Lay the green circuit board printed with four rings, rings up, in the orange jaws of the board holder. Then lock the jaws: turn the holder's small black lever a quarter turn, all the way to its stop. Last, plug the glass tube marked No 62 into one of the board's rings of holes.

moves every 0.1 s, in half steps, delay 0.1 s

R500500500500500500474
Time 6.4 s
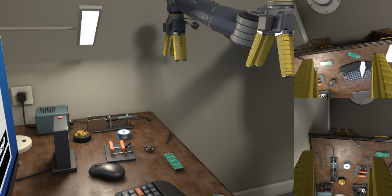C517 R528544529500600500525500403110e579510464 L581536424500600500525500403110e655488382

R491510491
R479524475500500502500
R463540457499500506500
R451552443497502508500
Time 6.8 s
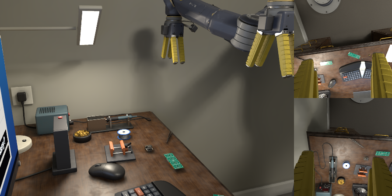C517 R524549524499600500525501403110e581517464 L581536424500600500525500403110e655488382

R443558438497502508500
R442562436497500510500
R440562436497500510500
R442562436497500510500e510576534
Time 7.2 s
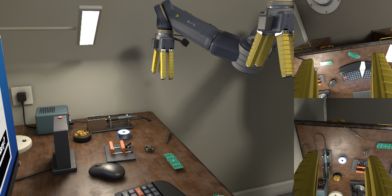C517 R513560512494600499524501403091e583531468 L581536424500600500525500403110e655488382

R442562434497502510500e508568535
R440560434496502512500e502572549
R440562434495500511500
R442562436495500509500
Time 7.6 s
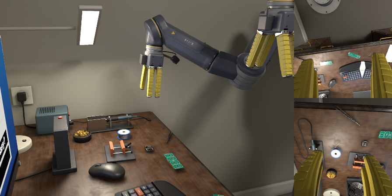C517 R499575495488599498523501403084e583550479 L580536424500600500525500403110e655488382

R444562436497500510500
R442562434496502512500
R442560434495502511500
R440560434495500509500
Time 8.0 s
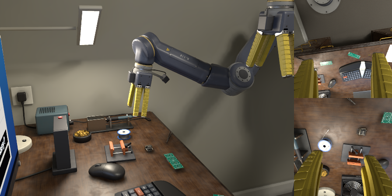C517 R488588483483599498522502403084e580556488 L581536424500600500525500403110e655488382

R441556438495500509500
R445554441495500509500
R456542452
R468530464497500506500
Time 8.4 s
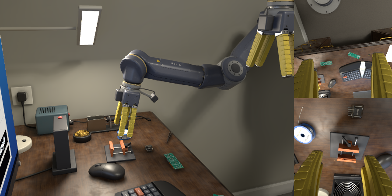C517 R476600470479598496522500402084e574551490 L581536424500600500525500403110e655488382

R480514479497500506500
R491504493
hold
R498498500
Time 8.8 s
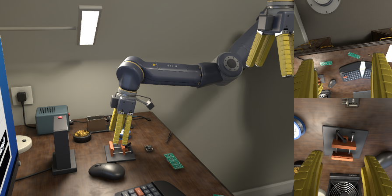C517 R473603466477597495522500402084e570548491 L581536424500600500525500403110e655488382

hold
R498508500
R498524500500502500500
R498534502
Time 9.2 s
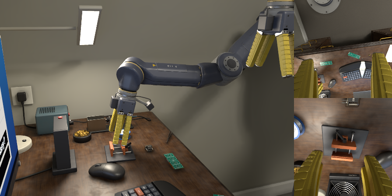C517 R473605466477597495522500402084e570548491 L581536424500600500525500403110e655488382

R498536500
R498532500
R500526500
R500516502
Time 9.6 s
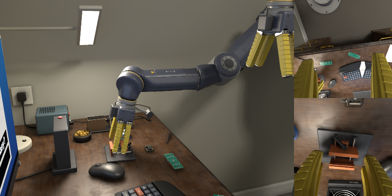C517 R472612466477597495521500402084e569548493 L581536424500600500525500403110e655488382

hold
R500500500
hold
R500500500500500502468
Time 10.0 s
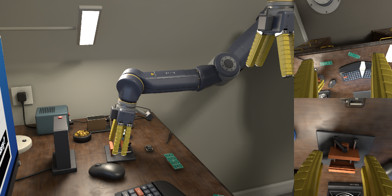C517 R473613466477597495521500402084e569548493 L581536424500600500525500403110e655488382

hold
hold
hold
hold
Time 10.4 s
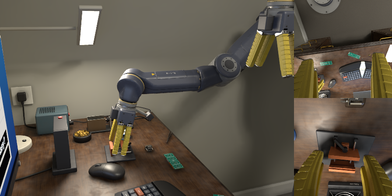C517 R472613466476597495521500402077e569549493 L581536424500600500525500403110e655488382

hold
hold
R500502500
R500502500500500498493
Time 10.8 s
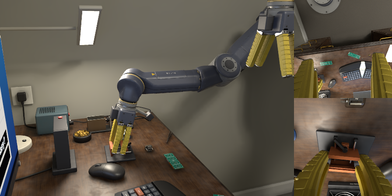C517 R472613466476597495521500402058e570549493 L581536424500600500525500403110e655488382

R500502500500500498504
hold
hold
hold
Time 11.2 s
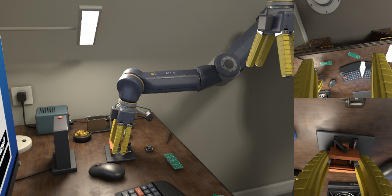C517 R472613466476597495521500402058e569549493 L581536424500600500525500403110e655488382

hold
hold
hold
R502502500500508500500
R504500501500514500500
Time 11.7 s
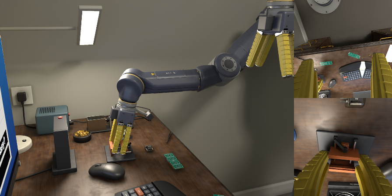C517 R473613466476597495521500402058e569549493 L581536424500600500525500403110e655488382

R506500501500518500500
R506500501500518500500
R504500501500518500500
R504500501502518500500
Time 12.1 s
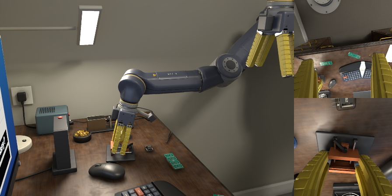C517 R474614467476597498507500400058e571549492 L581536424500600500525500403110e655488382

R504500501500516500500
R504498501500514500500
R504498501
hold
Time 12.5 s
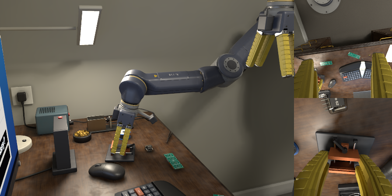C517 R475614467476597501497500400058e571549491 L580536424500600500525500403110e655488382

hold
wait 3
R500496500
hold
hold
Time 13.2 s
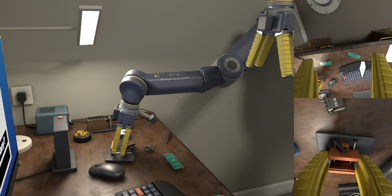C517 R475614467476597501497500400058e571549491 L580536424500600500525500403110e655488382

R500496500500502500527
hold
R498496500500500500500
hold
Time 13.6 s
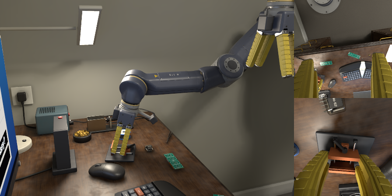C517 R475614467476597501496500400058e571549491 L580536424500600500525500403110e655488382

hold
hold
hold
hold
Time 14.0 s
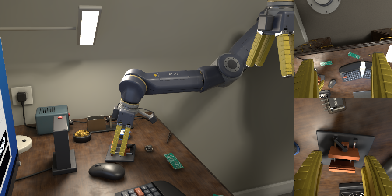C517 R474613467476597501496500400085e571549491 L581536424500600500525500403110e655488382

R502490500
R502472500500498498500
R513458496503494494525
R532456488504490488500e510498485
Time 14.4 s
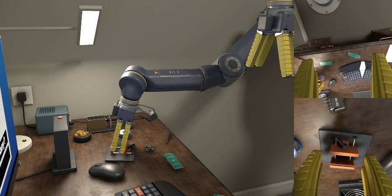C517 R476608467477597501499501400085e572548489 L580536424500600500525500403110e655488382

R557462479504488482500
R578474472505486478500
R589486467505484476500
R593494466505482476500
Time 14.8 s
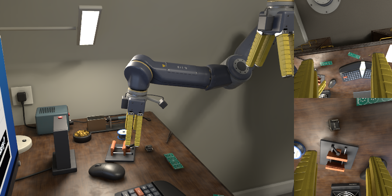C517 R488602462489599502508503400107e576549485 L581536424500600500525500403110e655488382

R593502468503482476500
R595510466503482476500
R591518467503484476500
R582522470503486478500
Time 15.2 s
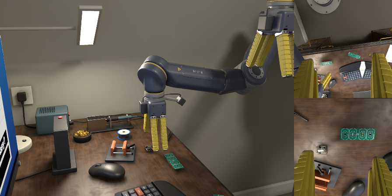C517 R509602455505600504522503402110e586552478 L581536424500600500525500403110e655488382

R565518478500490482500
R546512484500492488500e519508494
R527508491501496492500
hold
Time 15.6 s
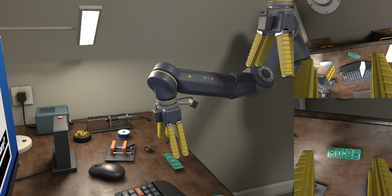C517 R521606450515599505529500404110e593554475 L581536424500600500525500403110e655488382

hold
R500500500
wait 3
R500502500
hold
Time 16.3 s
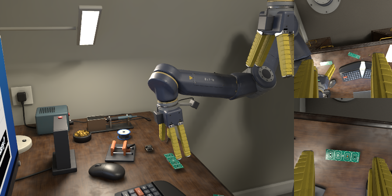C517 R522606450516599505529500404110e594554475 L581536424500600500525500403110e655488382

hold
hold
R500518500
R498536500
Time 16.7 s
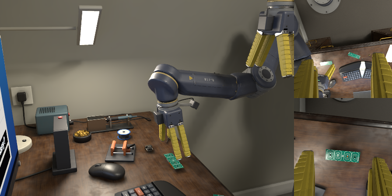C517 R522607450516599505529500404110e594554475 L581536424500600500525500403110e655488382

R498544500
R498542498
R500538500
R500530500
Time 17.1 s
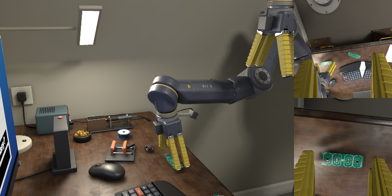C517 R522616450517598505529500404110e592556477 L581536424500600500525500403110e655488382

R500516500
hold
hold
hold
R502500500500498500481
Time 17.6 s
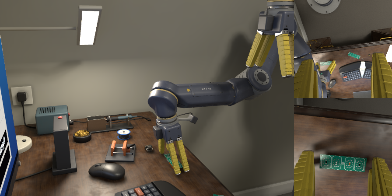C517 R522619450516599505529500404110e592557478 L581536424500600500525500403110e655488382

hold
hold
hold
hold
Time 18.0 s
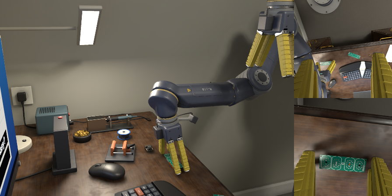C517 R522619450516599505530500404097e592557478 L581536424500600500525500403110e655488382

hold
R498498500498498500500
R498482500498486502500
R498462500496470503495
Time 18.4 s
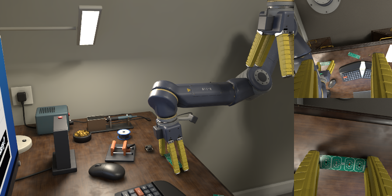C517 R522618450516599505532499405094e592557478 L581536424500600500525500403110e655488382

R494446501492452503500
R485438506492438503500
R475450509493434505500
R468470510493432505500
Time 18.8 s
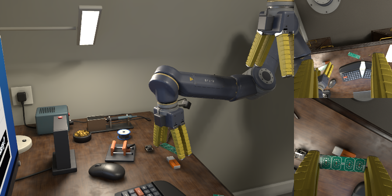C517 R519607451511599504565496424094e594556476 L580536424500600500525500403110e655488382

R458484515493432505500e474494515
R452490516493432505500e467496520
R449494520495430505500
R449494518495430505500
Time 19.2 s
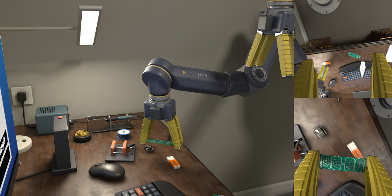C517 R510603454505600504595496468094e589554478 L581536424500600500525500403110e655488382

R449494518495432507500
R447492519497432508500
R449494518499432508500
R449494518499432508500
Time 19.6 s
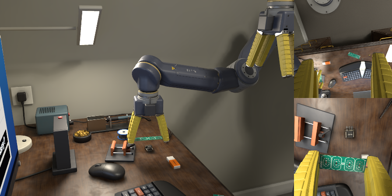C517 R497602458498600503597501526094e580551483 L581536424500600500525500403110e655488382

R449494520501432508500
R447492517503432506500
R447494517503432506500e464486530
R449494518503432508500
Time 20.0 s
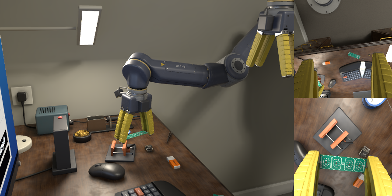C517 R487600462493600502575503566094e574548487 L581536424500600500525500403110e655488382

R451494518505432509500
R454496516505432509500
R464504514507436507500
R475510509507444507500
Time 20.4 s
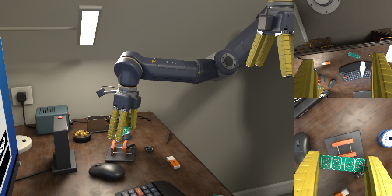C517 R477600466487599501532503595094e567545493 L581536424500600500525500403110e655488382

R487510504505458507500
R498510502503472504500
R500506498502486502500
R500502500
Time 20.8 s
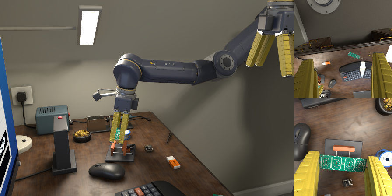C517 R475602466483599500504500600094e566546495 L581536424500600500525500403110e655488382

hold
hold
R498516500
R498532500
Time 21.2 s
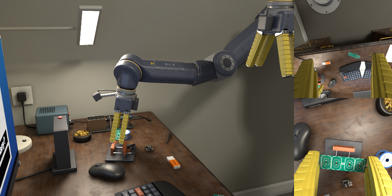C517 R474602466483598500503500600094e566546495 L581536424500600500525500403110e655488382

R498536500498498500500
R500530500
R500524500
R500520500
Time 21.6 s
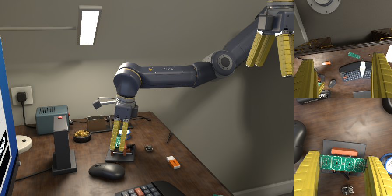C517 R474609466483599500502501600094e565546496 L581536424500600500525500403110e655488382

R500510500
R500504500
hold
hold
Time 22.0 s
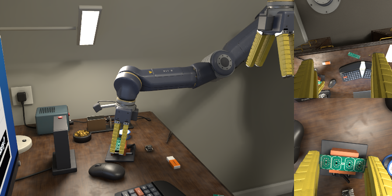C517 R474612466483599500502501600094e565546497 L581536424500600500525500403110e655488382

R500502502500502498500
R500504500
R500506500
R500506500
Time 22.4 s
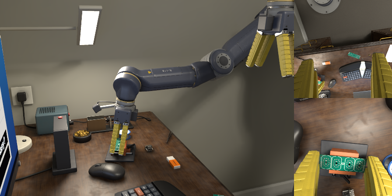C517 R474612466484599500503501600094e564545497 L581536424500600500525500403110e655488382

hold
R500502500
hold
hold
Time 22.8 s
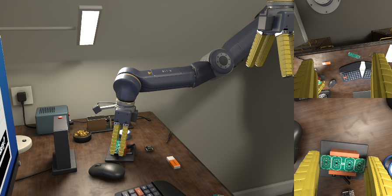C517 R474613466484599500503501600094e564545497 L581536424500600500525500403110e655488382

R500502500500500500515
hold
hold
hold
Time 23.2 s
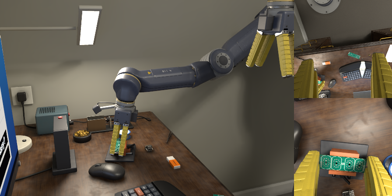C517 R474613466484599500503501600097e564545497 L581536424500600500525500403110e655488382

hold
hold
hold
hold
R502486500
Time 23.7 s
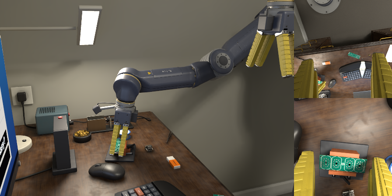C517 R474613466484599500503501600110e564545497 L581536424500600500525500403110e655488382

R502470500500500498460
R502464502500502498460
R502464502502502500460
R504464502502502500500
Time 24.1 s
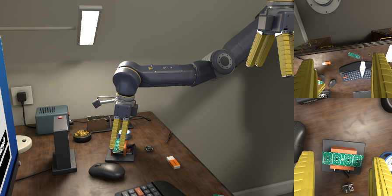C517 R474607467484599500504501600110e565545496 L581536424500600500525500403110e655488382

R504464501e500500500
R506466503500502498460
R511470507502504496460
R519480510505510493460
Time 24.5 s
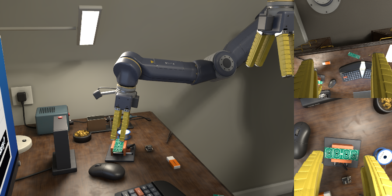C517 R476599468485599501506500600075e566546495 L580536424500600500525500403110e655488382

R526490515507514491460
R530496520507516491460
R532500520507516491460
R531502522509516489460
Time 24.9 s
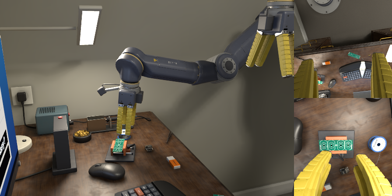C517 R482597472492599508517494598038e568549495 L581536424500600500525500403110e655488382

R532502520509516489462
R526504517507514491500
R523512513507512493500
R513522510504508497500
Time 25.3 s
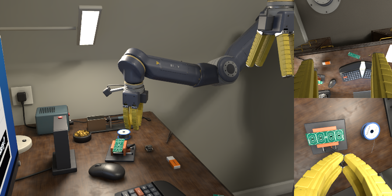C517 R488598475499599514527487595000e569551495 L581536424500600500525500403110e655488382

R505530505502504498500
R502532502
R500532500
R500530500
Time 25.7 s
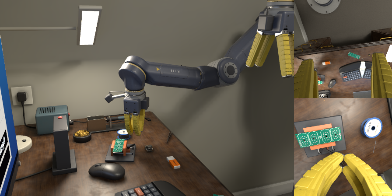C517 R489605476500599515529485595000e570552496 L581536424500600500525500403110e655488382

R500526500
R500514500
hold
hold
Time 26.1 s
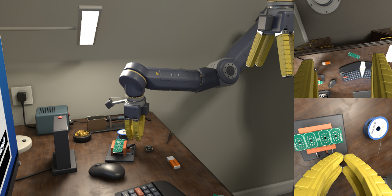C517 R489609476500599515529485595000e570553496 L581536424500600500525500403110e655488382

R500510498
R500520500
R498520500502500500500
R494514501
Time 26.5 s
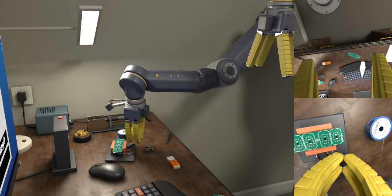C517 R489612476501599516529485595000e570552496 L581536424500600500525500403110e655488382

R492506501
R490502501
R492500501
R494500499
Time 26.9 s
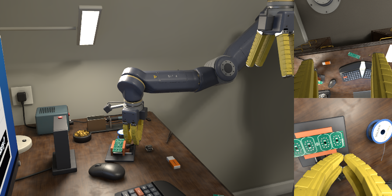C517 R487613476501599516529485595000e568550497 L581536424500600500525500403110e655488382

R500500498
R506500497
R515500496
R517500494
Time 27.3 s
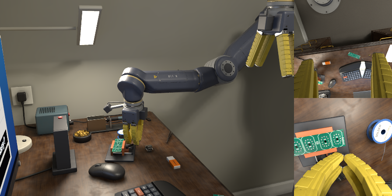C517 R488613476500599516529485595000e568551497 L581536424500600500525500403110e655488382

R517502490
R512500487
R510500483
R509500481
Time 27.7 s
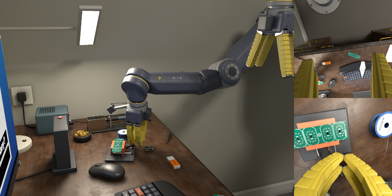C517 R491613473500599516529485595000e571553495 L581536424500600500525500403110e655488382

R507502481
R504502482
R504502482
R502502482
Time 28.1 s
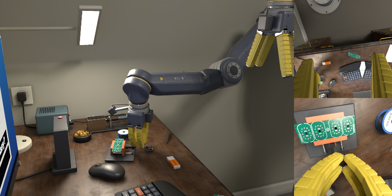C517 R492613469500599516529485595000e572552493 L581536424500600500525500403110e655488382

R502504484
R500506488
R500506488
R497506490
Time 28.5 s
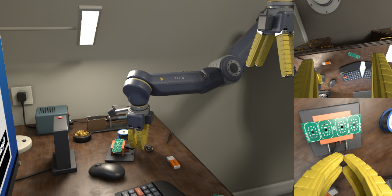C517 R492613467500599516529485594000e571550492 L581536424500600500525500403110e655488382

R499506492498500498500
hold
hold
R507482505502502502540
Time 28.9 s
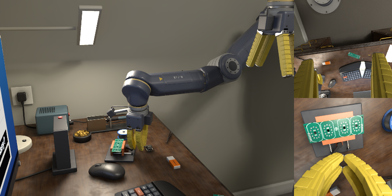C517 R492613466500599516530485594000e570548492 L581536424500600500525500403110e655488382

R513458510507510505540e523526497
R515448510516522514540
R513456508523532521540
R512474504527538526535
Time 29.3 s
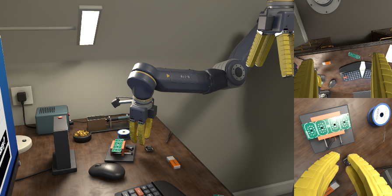C517 R494605467495597524542481589021e574553491 L580536424500600500525500403110e655488382

R509488505527540528500
R513498506526538532500
R513502506526536534500
R516504504524534535500
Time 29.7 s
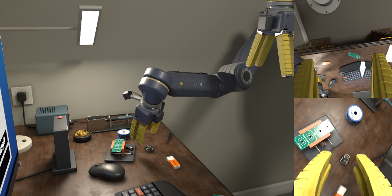C517 R497603468484588545570478568051e579555487 L581536424500600500525500403110e655488382

R515502506521534539500
R519504509519530537500
R517506508516526534500
R512506504513518528500
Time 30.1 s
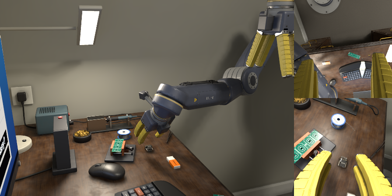C517 R501603470474574563588492546051e584557486 L581536424500600500525500403110e655488382

R508502501508512517500
R504500502505506509500
hold
hold
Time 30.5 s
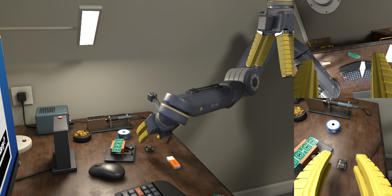C517 R502604471471567569592500539051e585558485 L581536424500600500525500403110e655488382

hold
R497514506498502500500
R496528512500506500500
R496530512
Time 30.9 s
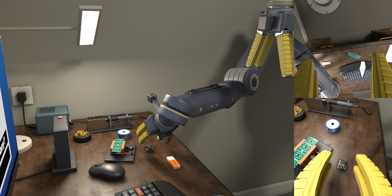C517 R502607472472567569593500537051e584558486 L581536424500600500525500403110e655488382

R497526508498502498500
R499526506498502500500
R500524502
R500522498
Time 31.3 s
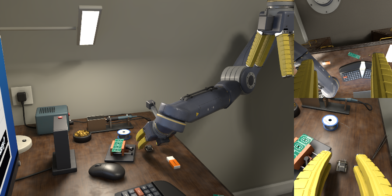C517 R501612473474567569593500536051e582557486 L580536424500600500525500403110e655488382

R500518500
R500512500
hold
hold
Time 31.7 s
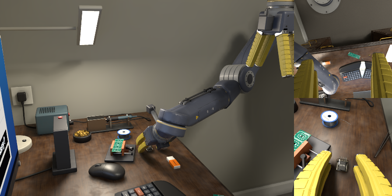C517 R501615473473567569593500536051e581555486 L581536424500600500525500403110e655488382

R500500500
R500500500500500500468
hold
hold
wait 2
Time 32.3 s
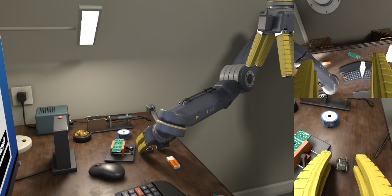C517 R501615473473567569593500536046e581555486 L581536424500600500525500403110e655488382

hold
hold
hold
hold
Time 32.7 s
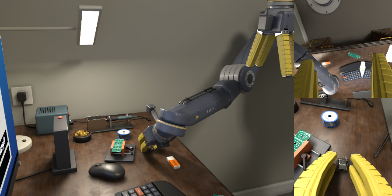C517 R501615473473567569593500536028e581555486 L581536424500600500525500403110e655488382

hold
R500480500
R498458500496500499500
R492446501482502500500e512526516
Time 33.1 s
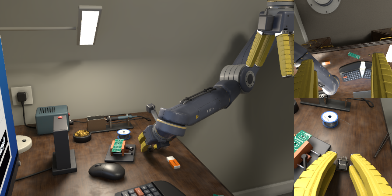C517 R501612473473567569593501536027e583557486 L580536424500600500525500403110e655488382

R483446506466504500500
R473454509452506498500
R467462508442508497500
R461474509440508496500
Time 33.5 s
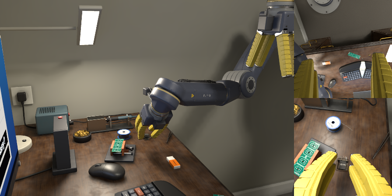C517 R497601474476585547595509531027e583562491 L581536424500600500525500403110e655488382

R456482512438508496500
R452488512438510494500
R452490512439510492500
R458492511439510490500
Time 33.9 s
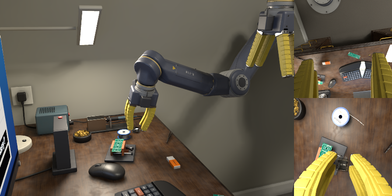C517 R488597476481598510597516520027e579562495 L581536424500600500525500403110e655488382

R465494508439510490500
R467496508439508490500e466488532
R469496506441508488500e463486536
R471494506445508487500
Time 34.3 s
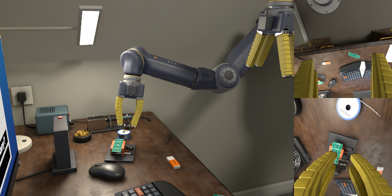C517 R480596477488593466599514506027e571559502 L581536424500600500525500403110e655488382

R477498505451506488500
R483504504467504492500
R488508502480502495500
R496508501490502497500
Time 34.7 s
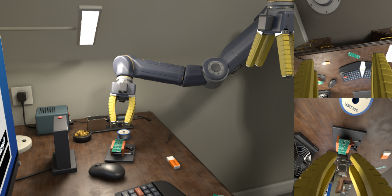C517 R475596479494577436600506497027e564555508 L580536424500600500525500403110e655488382

hold
hold
R500500498
R500504500
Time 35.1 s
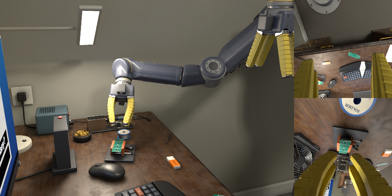C517 R474597479494574433600504496027e563554509 L581536424500600500525500403110e655488382

R500518498
R500532498500502498500
R500534498e499494496
R500528500e497492494
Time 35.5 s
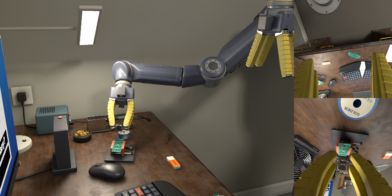C517 R474601478495574433600503496027e563554510 L581536424500600500525500403110e655488382

R500524498
R500518500
R500510500
hold
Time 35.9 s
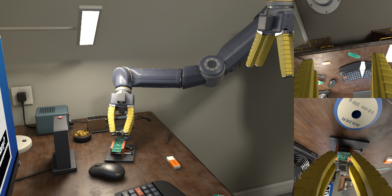C517 R474606478495574433600503495027e563553509 L581536424500600500525500403110e655488382

hold
R500502500
R500504500
R500506500
R500506502
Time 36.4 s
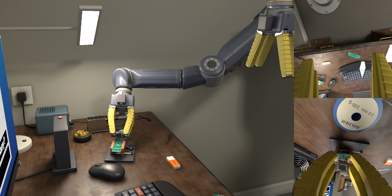C517 R474607478494574433600503495027e563553509 L581536424500600500525500403110e655488382

hold
R500502500
R500502502
R500502502
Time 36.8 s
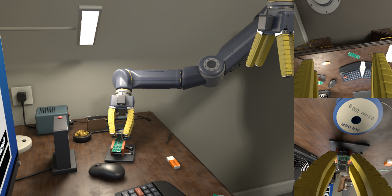C517 R474608479494574433600503495027e562553510 L581536424500600500525500403110e655488382

R500502502
R500502502
R500504500
R500504498
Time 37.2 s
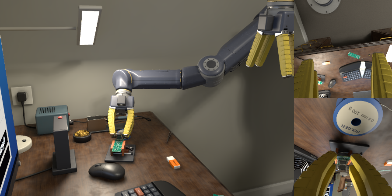C517 R474608479495574433600503495027e562554510 L581536424500600500525500403110e655488382

R500504498
hold
hold
R500506500
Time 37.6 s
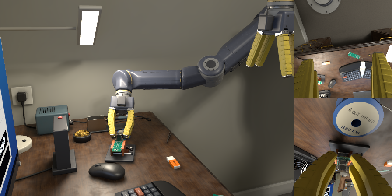C517 R474609479494574433600503495027e562553510 L581536424500600500525500403110e655488382

R500512500
R500516500502500498500
R500518500
R502520500
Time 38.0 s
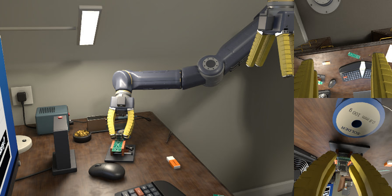C517 R474609479495573432600503495028e562553511 L581536424500600500525500403110e655488382

R502520502
R500520502
R500522502
hold
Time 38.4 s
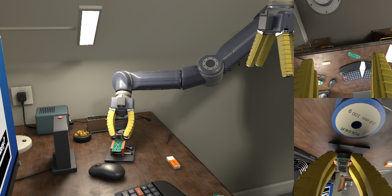C517 R474610478495573432600503496029e562553511 L581536424500600500525500403110e655488382

hold
hold
R499512504
R499500504
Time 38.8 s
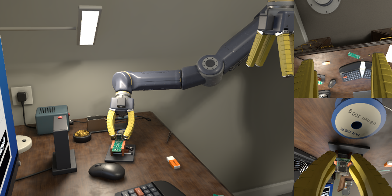C517 R474610478495573432600503495029e562553511 L581536424500600500525500403110e655488382

R500496502
hold
hold
hold
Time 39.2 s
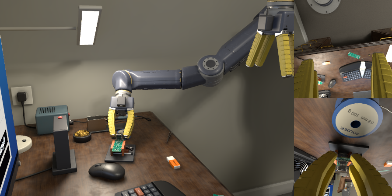C517 R474609479495574433600502495027e562553510 L581536424500600500525500403110e655488382

R500500500500500500524
hold
hold
hold
hold
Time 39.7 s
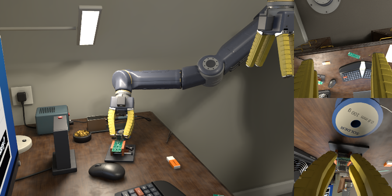C517 R474609479495574433600502496027e562553510 L581536424500600500525500403110e655488382

hold
hold
hold
hold
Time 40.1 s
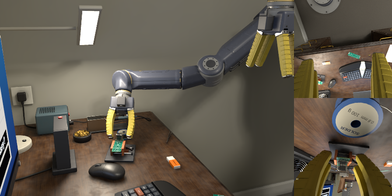C517 R474609479495574433600502495053e562553510 L581536424500600500525500403110e655488382

hold
R500490500
R500472500
R500454500
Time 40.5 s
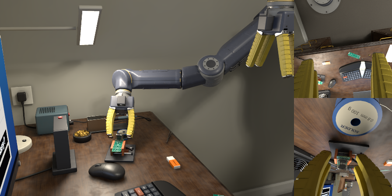C517 R474607479495574433600502495053e562553510 L581536424500600500525500403110e655488382

R499444504
R499436508
R500428514
R502436514
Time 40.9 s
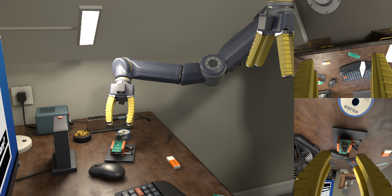C517 R474594480495574433600503495053e563552507 L581536424500600500525500403110e655488382

R501454510
R499474506e497502510
R500488502
hold
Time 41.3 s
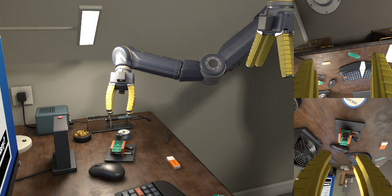C517 R474585482495574433600503495053e562551508 L581536424500600500525500403110e655488382

hold
hold
hold
hold
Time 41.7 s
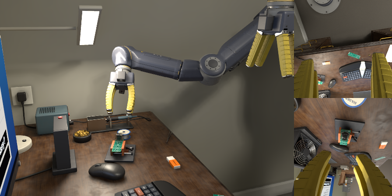C517 R474585482495574433600502495053e562552508 L581536424500600500525500403110e655488382

hold
hold
hold
hold
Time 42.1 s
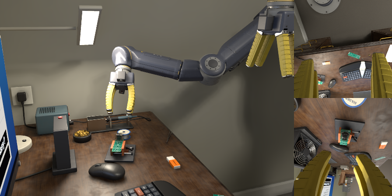C517 R474585482495574433600502495053e562552508 L581536424500600500525500403110e655488382

done
